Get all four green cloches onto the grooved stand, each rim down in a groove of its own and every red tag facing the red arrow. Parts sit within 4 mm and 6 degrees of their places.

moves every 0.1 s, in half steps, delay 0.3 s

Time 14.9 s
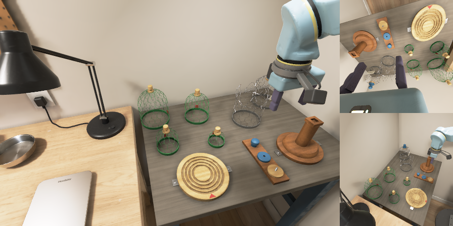C540 R558572334501600499402500479072e575499258

hold
R500494500
R500482500e500482500
R500466500e500464500
R500454500e500456500
R500450500e500458498
R500454500e500458498
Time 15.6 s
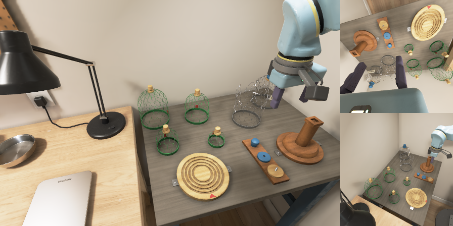C540 R558571334501600499402500479072e575498258

R500458500e500458500
R500460500e500458500
R500462500e500458502
R500474500e500462504
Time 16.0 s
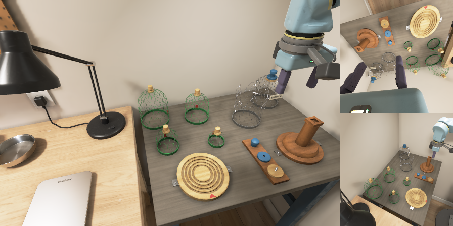C540 R558559334501600499402500479072e575489257

hold
hold
hold
hold
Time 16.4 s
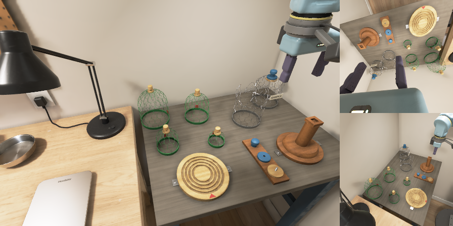C540 R558552335501600499402500479072e575480258

hold
R493514509498506500464
R484534522496516500500
R469562543494532499500
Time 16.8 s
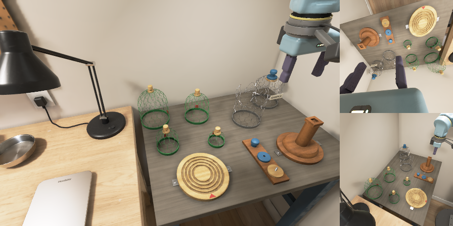C540 R558553334501600499402500479072e575479258

R460584556492550501500
R455598566488564503500
R453604570486572503500
R453606570487578505500
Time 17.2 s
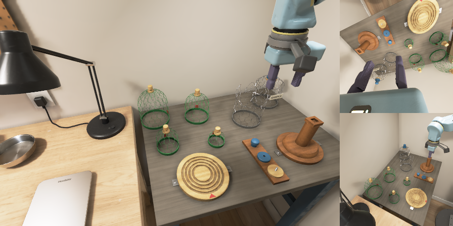C540 R553562341500600496400500497045e573482266

R453606570487580507500
R457606568489578509500
R457604568491574509500
R459604562493568509500
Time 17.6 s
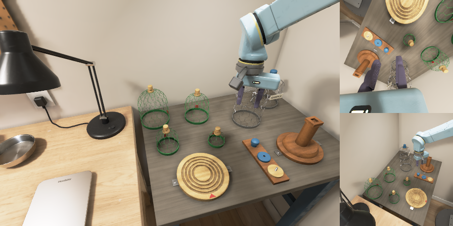C540 R543585356493599488413500550036e564494289

R464598557495556510500
R478572538497538508500
R490540519500518504500
R497514506502506502500
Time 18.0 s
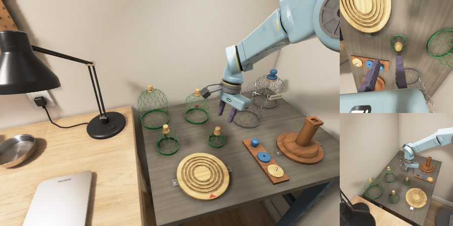C540 R535608370480597488450501587036e557511307

hold
hold
hold
R500514496
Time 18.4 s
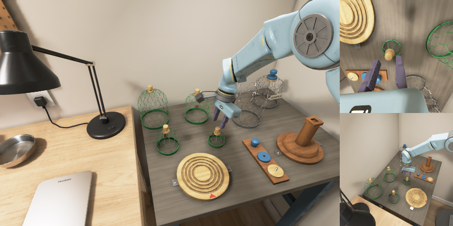C540 R533616374476597490462500592036e555519313

R503528490
R503538488
R503538490
R503528492
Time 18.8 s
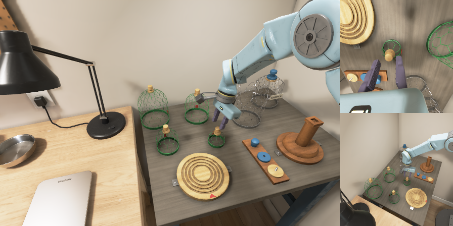C540 R533617373476597490462500592036e555519313

R502516496
hold
hold
hold
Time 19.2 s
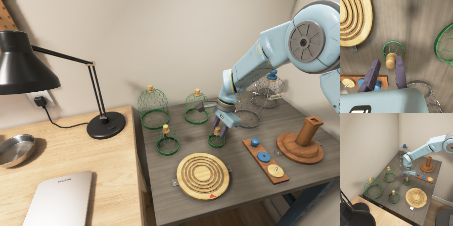C540 R533625371476597490462500592036e555522314

R500500500500500500476
R500500500
hold
hold
hold
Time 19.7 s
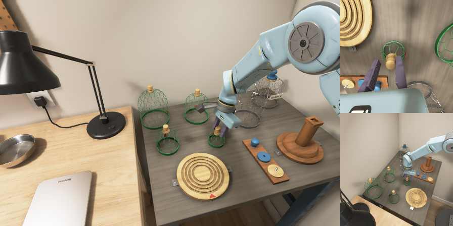C540 R533625371476597490462500592036e555522315

hold
R500498500
R500494500500500500490
R500484498500498500500
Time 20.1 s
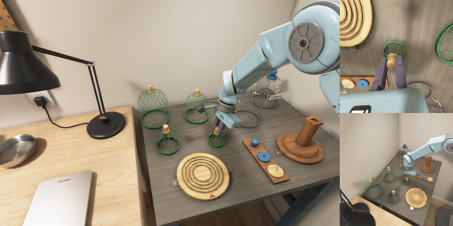C540 R533625371476597490462500592018e555522315

R496464496500486500500
R493448489500470500500
R488448479500446500500
R483460468500428500500
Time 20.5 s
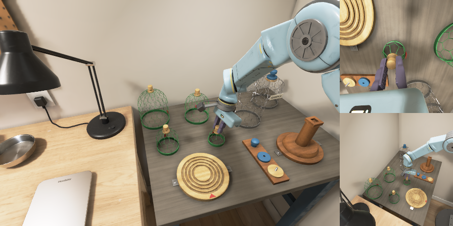C540 R533623371476597490460500592018e555521314

R482472462500420498500
R482480460500418498500
R482486460500418500500
R484492460500418500500
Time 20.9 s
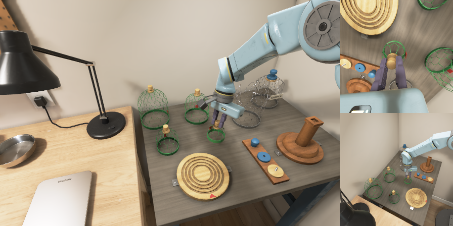C540 R530613366483597481425500566018e556516311

R486494460500418498500
R486496460500418498500
R486496460500418500500
R488498463500420500500
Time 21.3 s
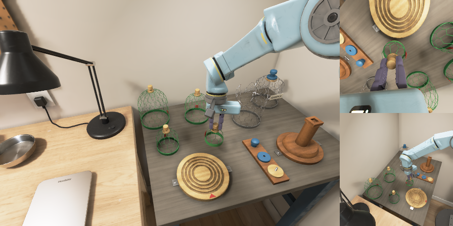C540 R527610358495597475401500517018e555514308

R490500465500418500500
R490502463500416498500
R490500465500420498500
R490500465500418500500
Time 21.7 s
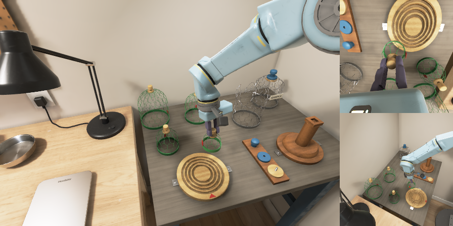C540 R524609350511597477410500457018e552511305

R490504465500418500500
R490504463502418500500
R490506463502418500500
R488508465500418500500
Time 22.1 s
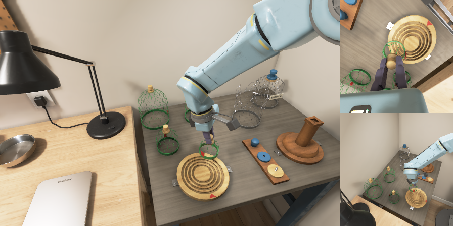C540 R521610342523597487452500412018e550508300

R488514465500424500500
R487518467500430500500
R492516477500452500500
R495512489500474500500
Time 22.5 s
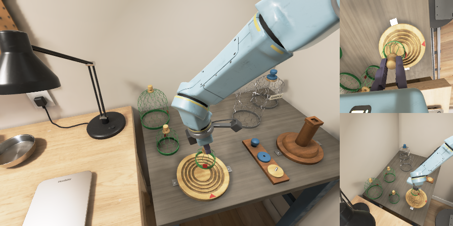C540 R518612334525597505520500402018e549503295

R498508498500490500500
R500502500
hold
hold
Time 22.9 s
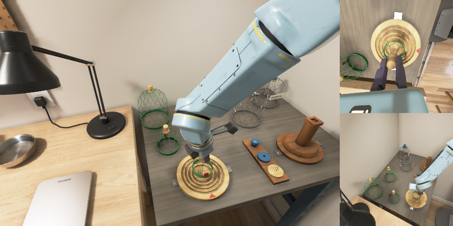C540 R517615329523597513550500413018e548502293

R502508500500500500500
R504518500500498500500
R502528500
R502530500
R500526500
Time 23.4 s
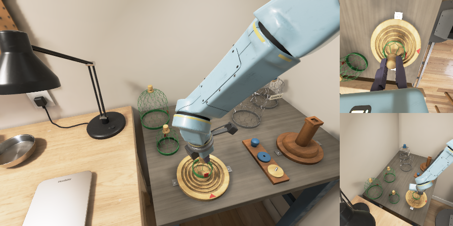C540 R517615329522597513550500414018e548502293

R500518500
R500510500
R500504500
R500504500
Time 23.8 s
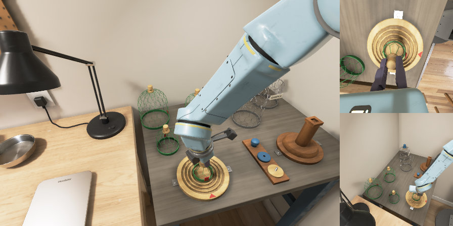C540 R517621329522597513551500414018e546505296

hold
hold
R502502498500500502518
hold
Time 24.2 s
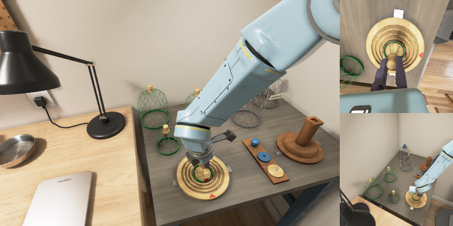C540 R517622330523597513551500414018e545506296

R502500498
hold
R502496496
R503494494
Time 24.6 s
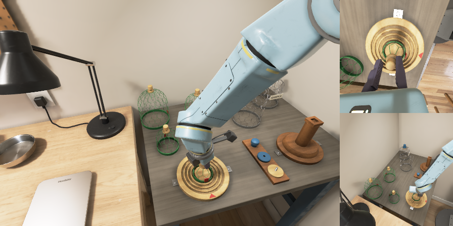C540 R517623329522597513551500414036e545506296

R502490496
R500484500
R495470506
R489458513
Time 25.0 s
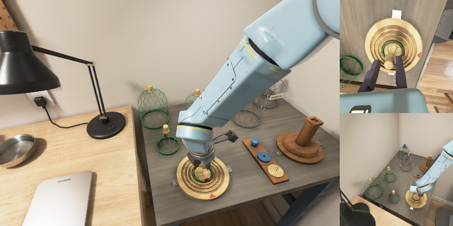C540 R518622328522597513551500414036e546505295

R466452537
R443454561
R430464575
R425470581500498500500
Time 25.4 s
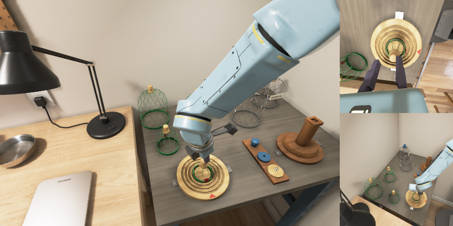C540 R516614331522597513551500414036e548502293

R423478583500496500500
R425486581500496500500
R436498570
R452506555502498500500
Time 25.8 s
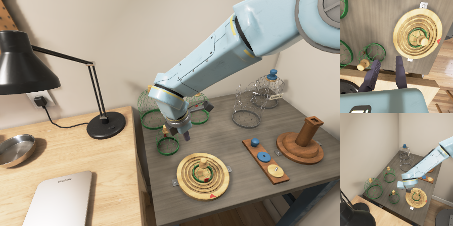C540 R501606348522597513552500414036e544509298

R473510531
R489508511
R498504502
hold
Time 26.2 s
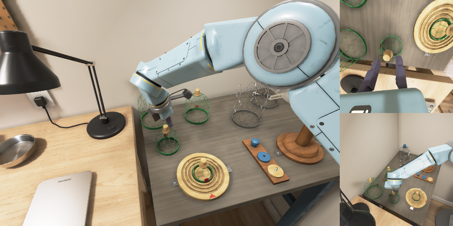C540 R490606361522597513553500415036e535522305

hold
hold
R500514504
R497528508
R495538510
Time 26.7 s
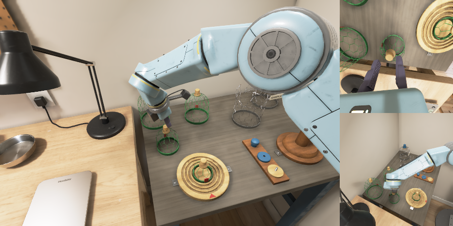C540 R489607362522597514553500415036e534524306

R495536508
R495526506
R498514504
R500506502
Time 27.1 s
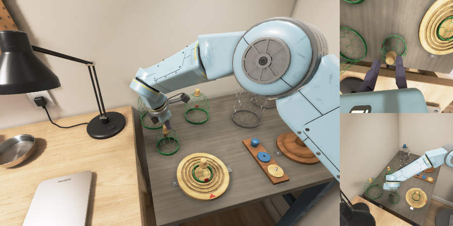C540 R488611363522597514553500415036e532527308

hold
hold
hold
R500500500500500500476
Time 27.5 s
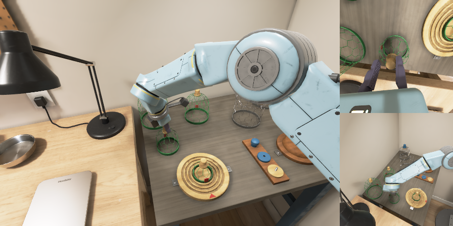C540 R487616364522597514553500415036e531530309

hold
hold
hold
hold
hold
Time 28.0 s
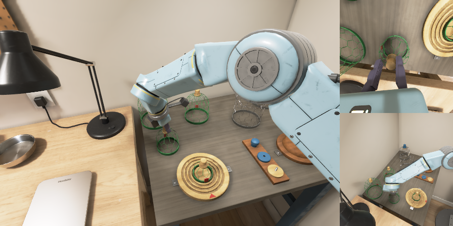C540 R488616365522597514553500415031e531530309

hold
R500494498500500500490
R500484498
R500464496500510500500
R503446494498524500500
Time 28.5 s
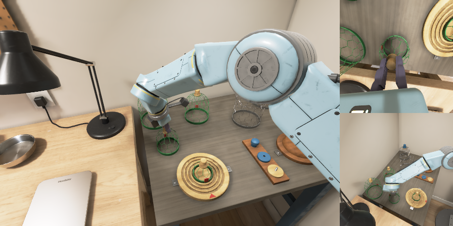C540 R488616364522597514553500415018e531530309

R508438485498548500500
R514442477500568500500
R515448473500576500500
R517456472498578500500e509482493
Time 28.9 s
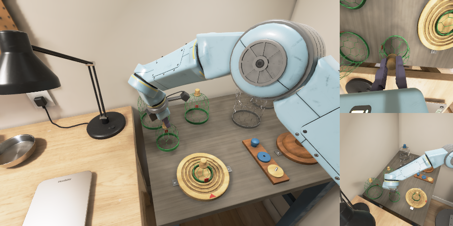C540 R488607363523597510542500409018e532527307

R519464472498578500500
R519468474498578500500
R519472472498580500500
R519476472498578500500
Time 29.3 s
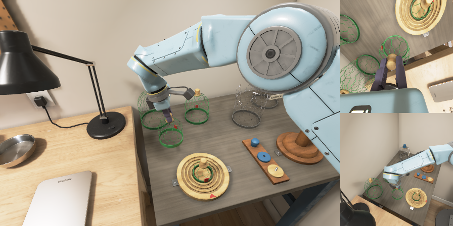C540 R491597357525597496486500401018e532522304

R523478472498578500500
R523480474500578498500
R523484474500578498500
R523488472498578500500
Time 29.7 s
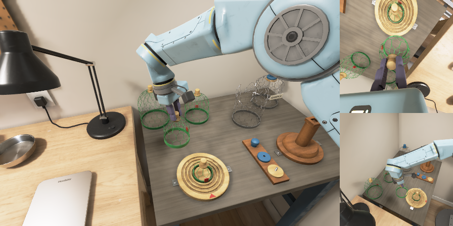C540 R495591351518597482433499426018e536517302

R527490473498578502500
R529492473500578500500
R529498471500578500500
R531502471498580500500
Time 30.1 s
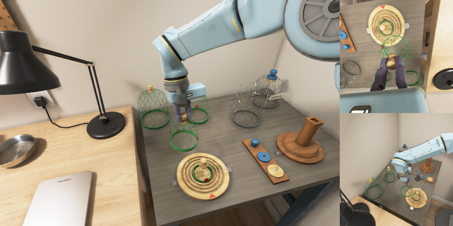C540 R500588345506597475403500476018e541509297

R533510471498578500500
R533518469500578500500
R531530473500574500500
R528538481498568500500
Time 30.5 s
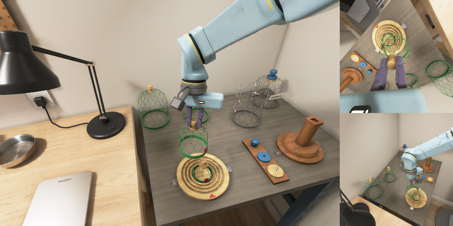C540 R507588339491597476406500535018e547500290

R517536488498550500500
R507528495500530500500
R502514500500514500500
R502506500
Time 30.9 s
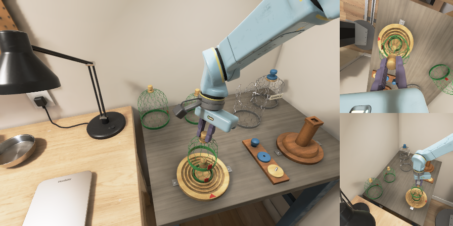C540 R513595333480596483437500578018e550495283

hold
hold
R500512498
R500528496
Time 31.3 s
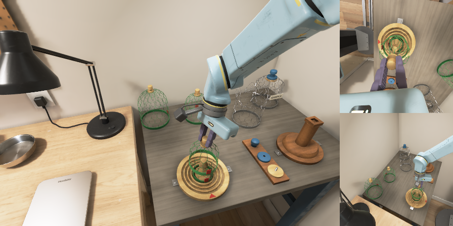C540 R514598333478596485445500583018e550495283

R502546498
R502556500
R500550500
R500538500
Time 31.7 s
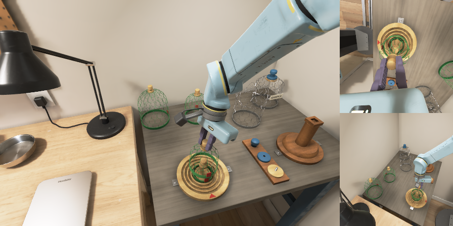C540 R514602332478596485445500583018e549496284

R500524498
R500516500
R500510500
hold
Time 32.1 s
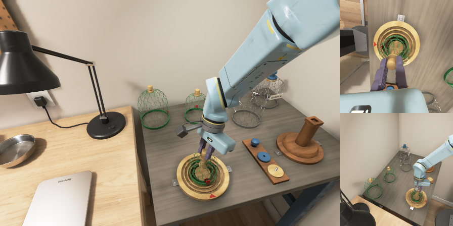C540 R514611332478596485445500583018e547500290

hold
R500502500502500500518
R500502502
hold
R498498502
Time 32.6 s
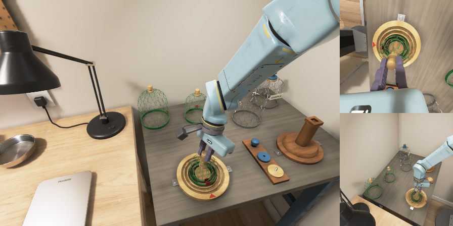C540 R514613332478596485445500583018e546501291

R498494504
R495492506
R498488504
R500482502500502500500
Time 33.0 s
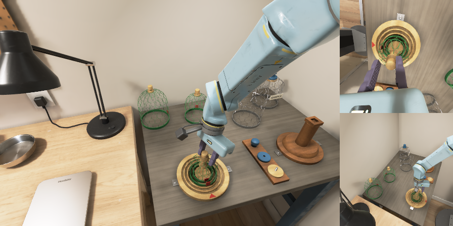C540 R514613333478597486445500583036e546501291

R501470512500506500500
R503460530498512502500
R505458569495530506500
R509462606495548510500
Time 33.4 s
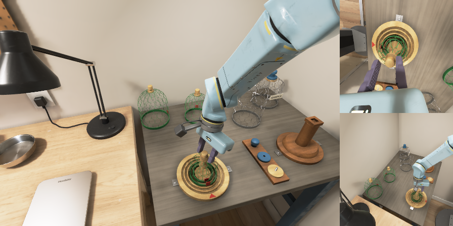C540 R513611333478597486445500584036e546500290

R513470624497564514500
R513476626496572516500
R513480624498578518500
R514486622502578518500
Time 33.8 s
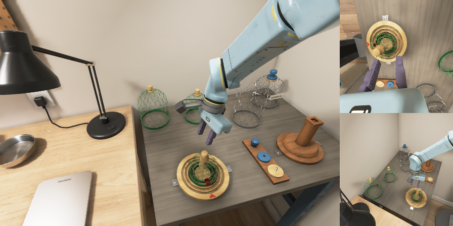C540 R514603344474596488460500591036e549501292

R516486622504580517500
R515488624506580517500
R513492624509578515500
R514494620511570513500
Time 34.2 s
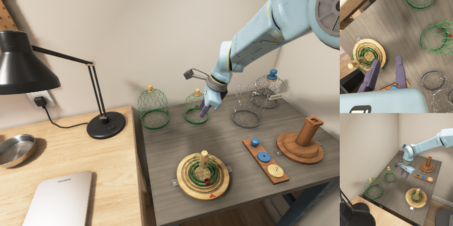C540 R518598374460591508520500598036e550508301

R510500614511560509500
R508508597509546507500
R504510557506528505500
R504508524
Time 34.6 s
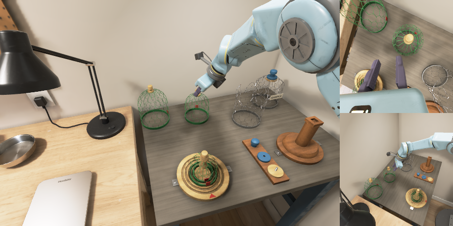C540 R522596397462587532565500576036e545518308

R501504506502504500500
hold
R500502500
hold
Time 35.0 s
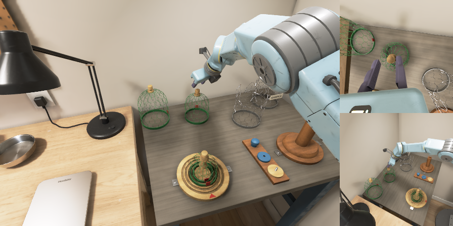C540 R524597414470583547584500554036e541528313

R498502498
R496514498
R494526497
R494536497
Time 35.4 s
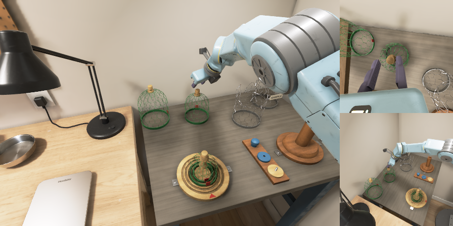C540 R524597414470583547585500553036e541528313

R492538497
R494528497
R496516498
hold
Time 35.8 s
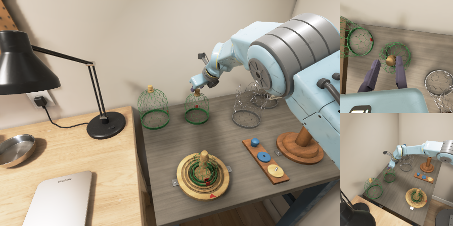C540 R523603414470583547585500553036e541529313

R500502500
hold
R500500500
R500498500500500500476
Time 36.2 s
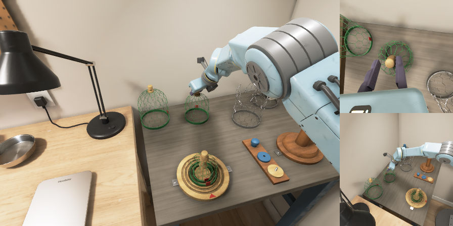C540 R522606413470583547585500553036e540531314

hold
R500500500
hold
hold
hold
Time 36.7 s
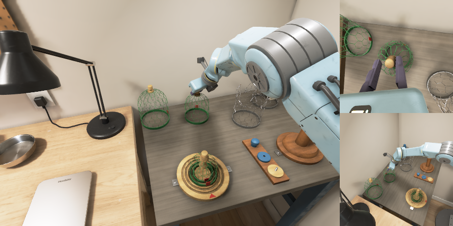C540 R522606414470583547585500553033e540531314

R500500500
R500494500500500500490
R500484498500498500500
R501460492500488500500
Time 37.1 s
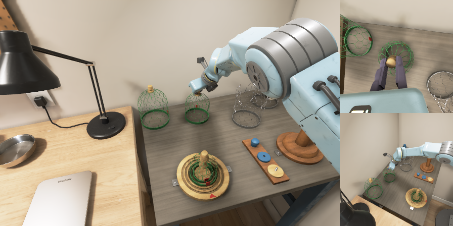C540 R522606413470583547585500553018e540531314

R504438482500476500500
R508432465500456500500
R509440449500438498500
R510448441500426498500
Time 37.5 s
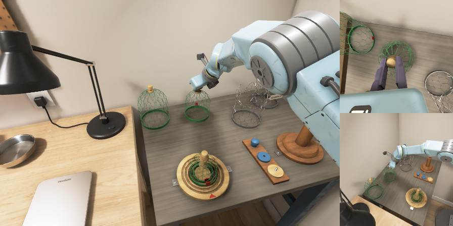C540 R522600412467583545581500559018e541529313

R507452434500418500500
R503460432500416500500
R501464432498416500500
R497468431498416498500
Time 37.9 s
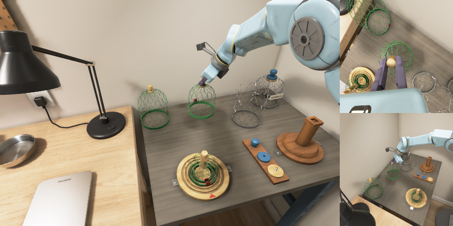C540 R524588401451583526545499589018e553518311

R499470432500416498500
R497474431500416500500
R495476431498416500500
R495478431498416498500
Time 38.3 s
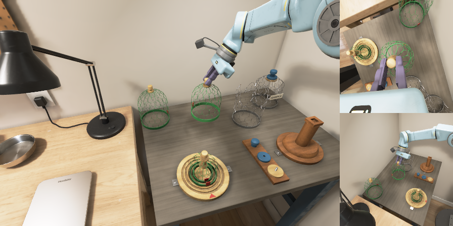C540 R523580388445583496492499600018e562516312

R495478429498414498500
R493480429498416498500
R493484427498416500500
R492484425500416500500
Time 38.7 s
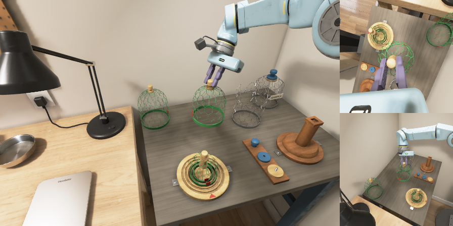C540 R522574372461583462430499571018e563517313

R492486423500416498500
R490488423500416498500
R488492420500416498500
R487498416500416498500
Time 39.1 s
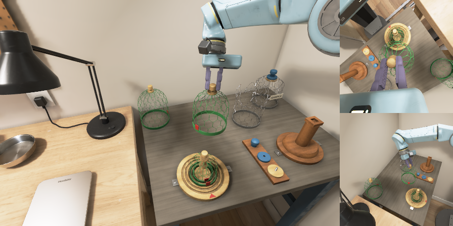C540 R521570358486583446403499524018e559515311

R483508416500418498500
R483528428500424498500
R486544444500434500500
R491544469500454500500
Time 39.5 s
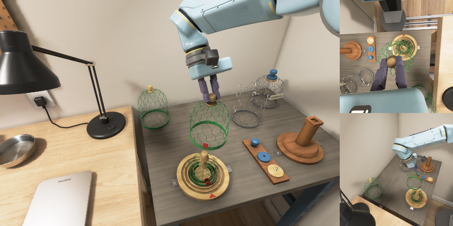C540 R518569339525583451410500456018e553507302

R497534486500472500500
R500520496500486500500
hold
hold
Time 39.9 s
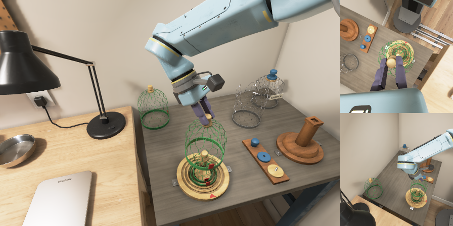C540 R515577329544583465437501422018e549503295

hold
R502520500
R502546500
R502576500e497530532
R500594500e492538537
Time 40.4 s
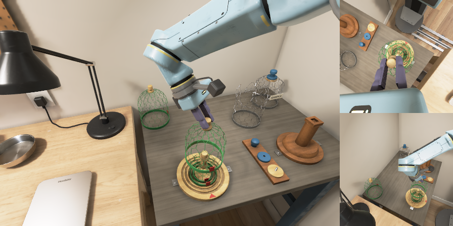C540 R515579328545583467440500420018e548504295

R502582500
R500556500
R500536500
R500522502
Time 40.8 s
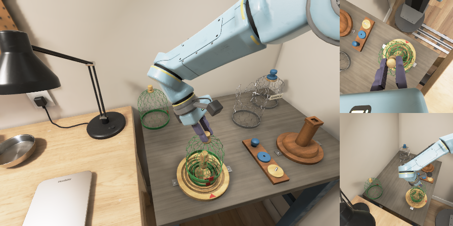C540 R515591328545583467440500420018e547509301

R500512502
R500508500
hold
hold
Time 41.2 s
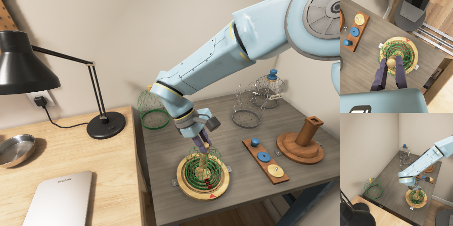C540 R515602328545583467440500420018e545513304

hold
R500506496498500500518
hold
R500504496
R500498498
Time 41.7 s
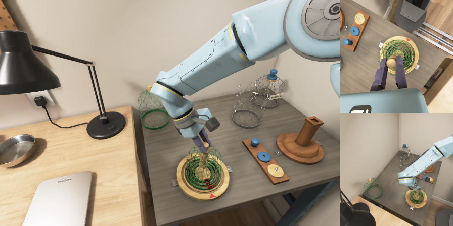C540 R515603329545583467440501420018e545514304

R498496496
R496494496
R496488498
R498480502
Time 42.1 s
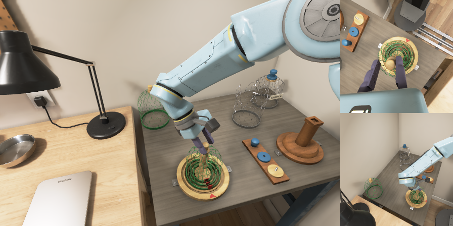C540 R515603328545583467440500420036e545514304

R498468516500494500500
R494458536500482500500
R485462563498462498500
R479470586499442494500
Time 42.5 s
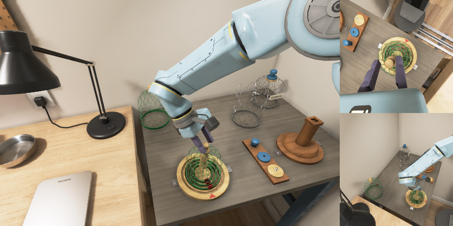C540 R515602327545583467440500420036e545513303

R474478598499428494500
R472482600499422494500
R470484597501418492500
R466488595503414492500
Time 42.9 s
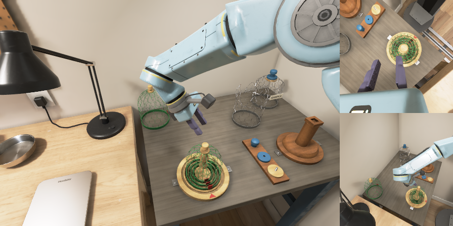C540 R512593340554582479464500407036e541515303

R462488593505412492500
R461490590505414492500e503508508
R457492590505414492500
R453494590507414495500
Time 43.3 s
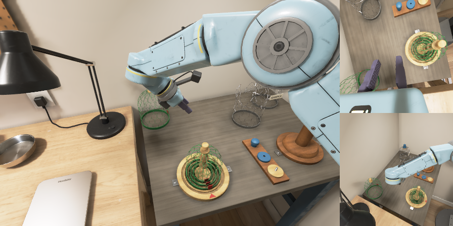C540 R506589362560579514523500403036e533521303

R446494591508414497500
R442494591508414499500
R434496594508414499500
R426498593508416501500
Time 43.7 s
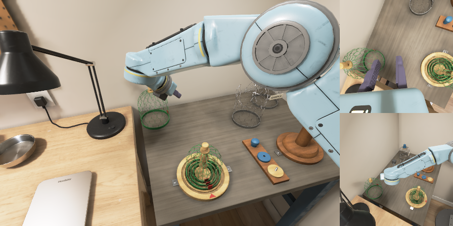C540 R497587381543575550577499436036e535523305

R425504585506428501500
R434508572506442503500
R457510544504464502500
R482510520504484502500
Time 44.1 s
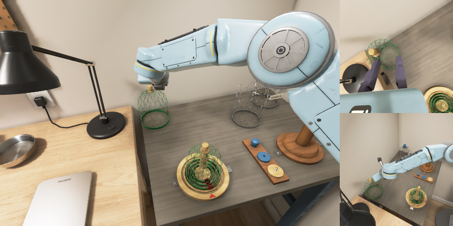C540 R486586399511572569599499485036e540529313

R493506505502494502500
hold
hold
hold
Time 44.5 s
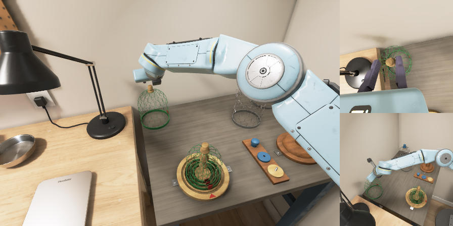C540 R475588412486570570598500520036e539540318

R496512500
R492526499e495518508
R488536499
R490534501
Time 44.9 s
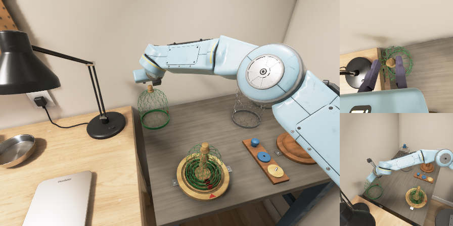C540 R475588412484570570598500521036e540540319

R492526499
R494514499
R498506498
hold
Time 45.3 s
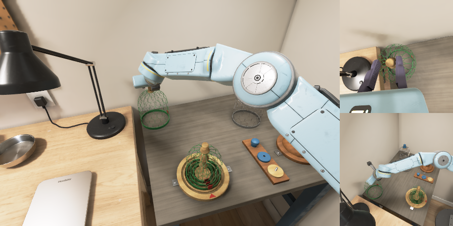C540 R473595412484570570598500521036e538545320

R500500500
hold
R498500500500500500476
hold
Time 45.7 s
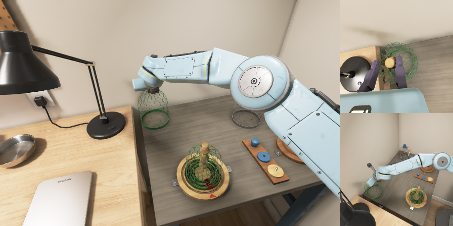C540 R472597412484570570598500521036e538546320

hold
hold
hold
hold
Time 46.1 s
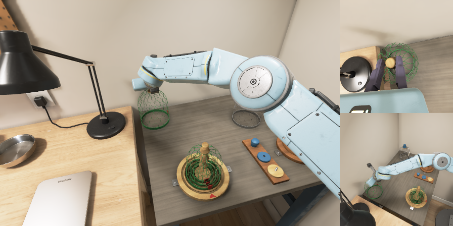C540 R472597412484569570598500521027e537546320

hold
R500494500500500500490
R502484498
R507464491500504500500
R514444477500512500500
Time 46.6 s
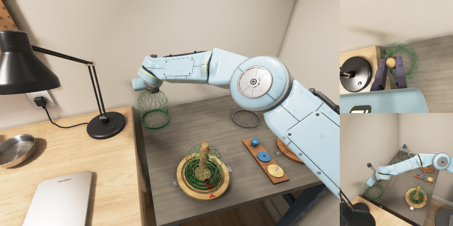C540 R472597412484569570598500521019e537546320

R527428453500526500500
R541420430500540498500
R553418415500552500500e502404442
R556424409498560500500e494420439
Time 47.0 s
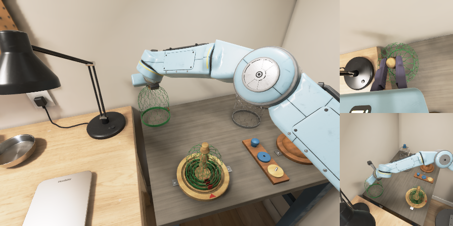C540 R474590410487570571598500517018e538540318

R556430407498566500500e484436438
R556432403500570500500
R558438401500572500500
R557442399498572500500
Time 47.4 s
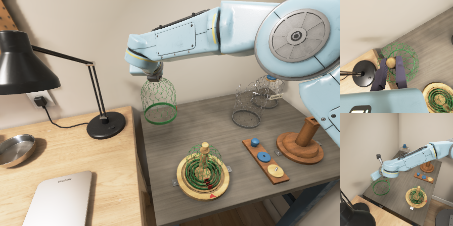C540 R482575395508569572599500488018e539520306

R557448397498574498500
R557452395498574498500
R557460393498570500500
R557470393498566500500e514466463
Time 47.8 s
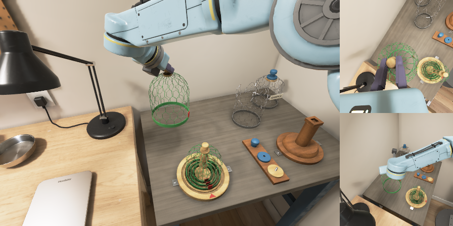C540 R495559371546570555576501435018e535509293

R559486394498562500500e525464468
R557504399500558500500e529466471
R545526418500546500500e524478484
R528544445498534500500e516492500
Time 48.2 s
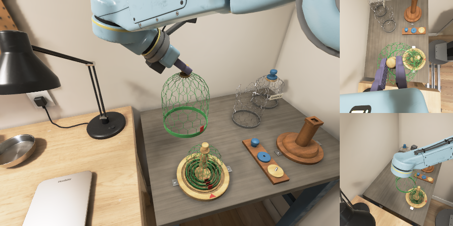C540 R505551351566570529540500408018e535502283

R513546471498522500500e505502511
R505534488498514500500
R500518496
R500506500500502500500
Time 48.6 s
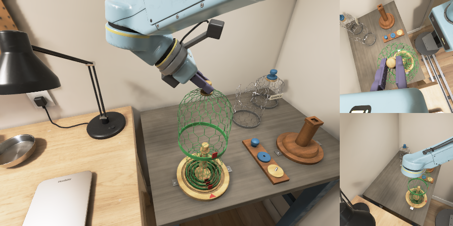C540 R516555330572570501501500400018e540497279

hold
R500500500
R500504500
R502520502
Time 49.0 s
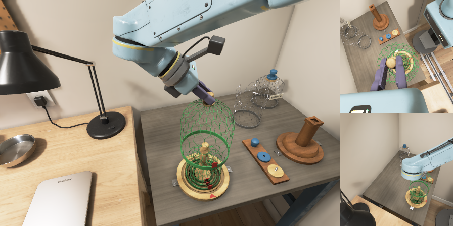C540 R517559329572569496494500400018e540498281

R504542504
R503578506500498500500
R503604506
R502608502
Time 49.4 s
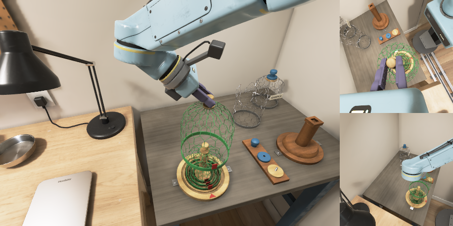C540 R517562329572570496494500400018e540498282

R500594500
R498568500e491530531
R500548500
R502528500
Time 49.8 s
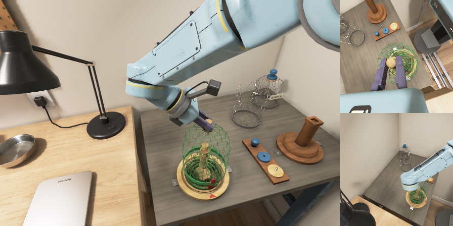C540 R518583330572569496495500400018e537504289

R500514500
R500508500
R500506500
R500506500
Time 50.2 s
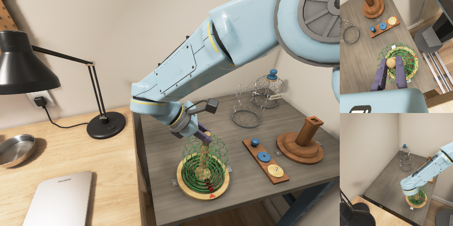C540 R518593330572570497495500400018e536509294

hold
hold
hold
R504504500498500500518
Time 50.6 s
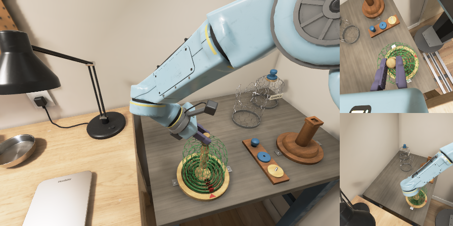C540 R517593330572570497495500400018e535510294

hold
R502500500
R500496498
R500496496
R501494494
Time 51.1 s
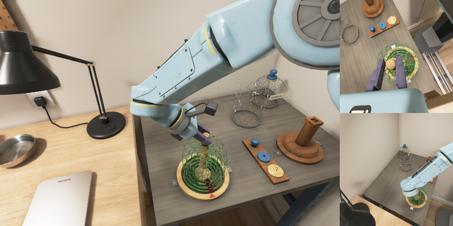C540 R518594330572569496495500400031e536510294

R498490496
R498482498
R494456499
R490428501
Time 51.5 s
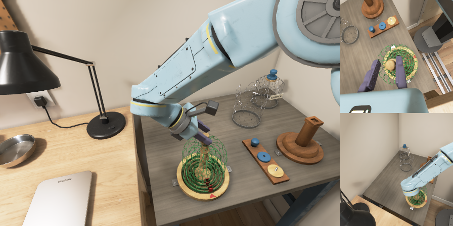C540 R518593329572569496495500400036e536509294

R478410500
R470410499
R472430499
R480458500
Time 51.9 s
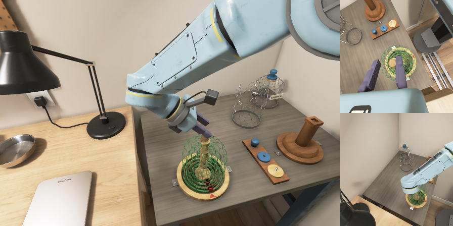C540 R516584329572569496495500400036e537505290

R490482501
hold
hold
hold
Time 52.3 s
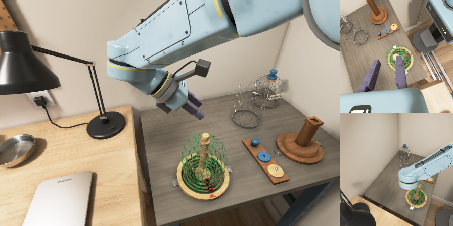C540 R511569329572570496495500400036e535503284

hold
hold
hold
hold
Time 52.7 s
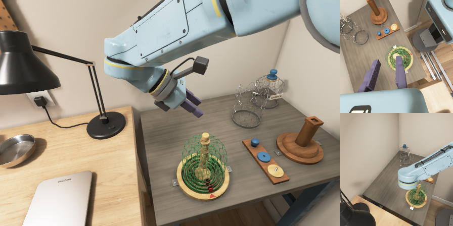C540 R510568329572569496495500400036e535503284

hold
hold
hold
hold
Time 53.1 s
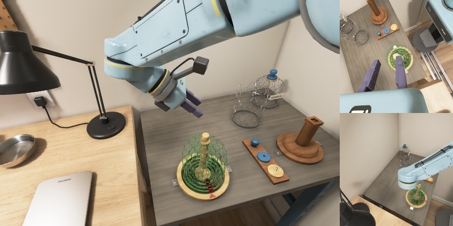C540 R510568329572569496495500400036e534503284

done
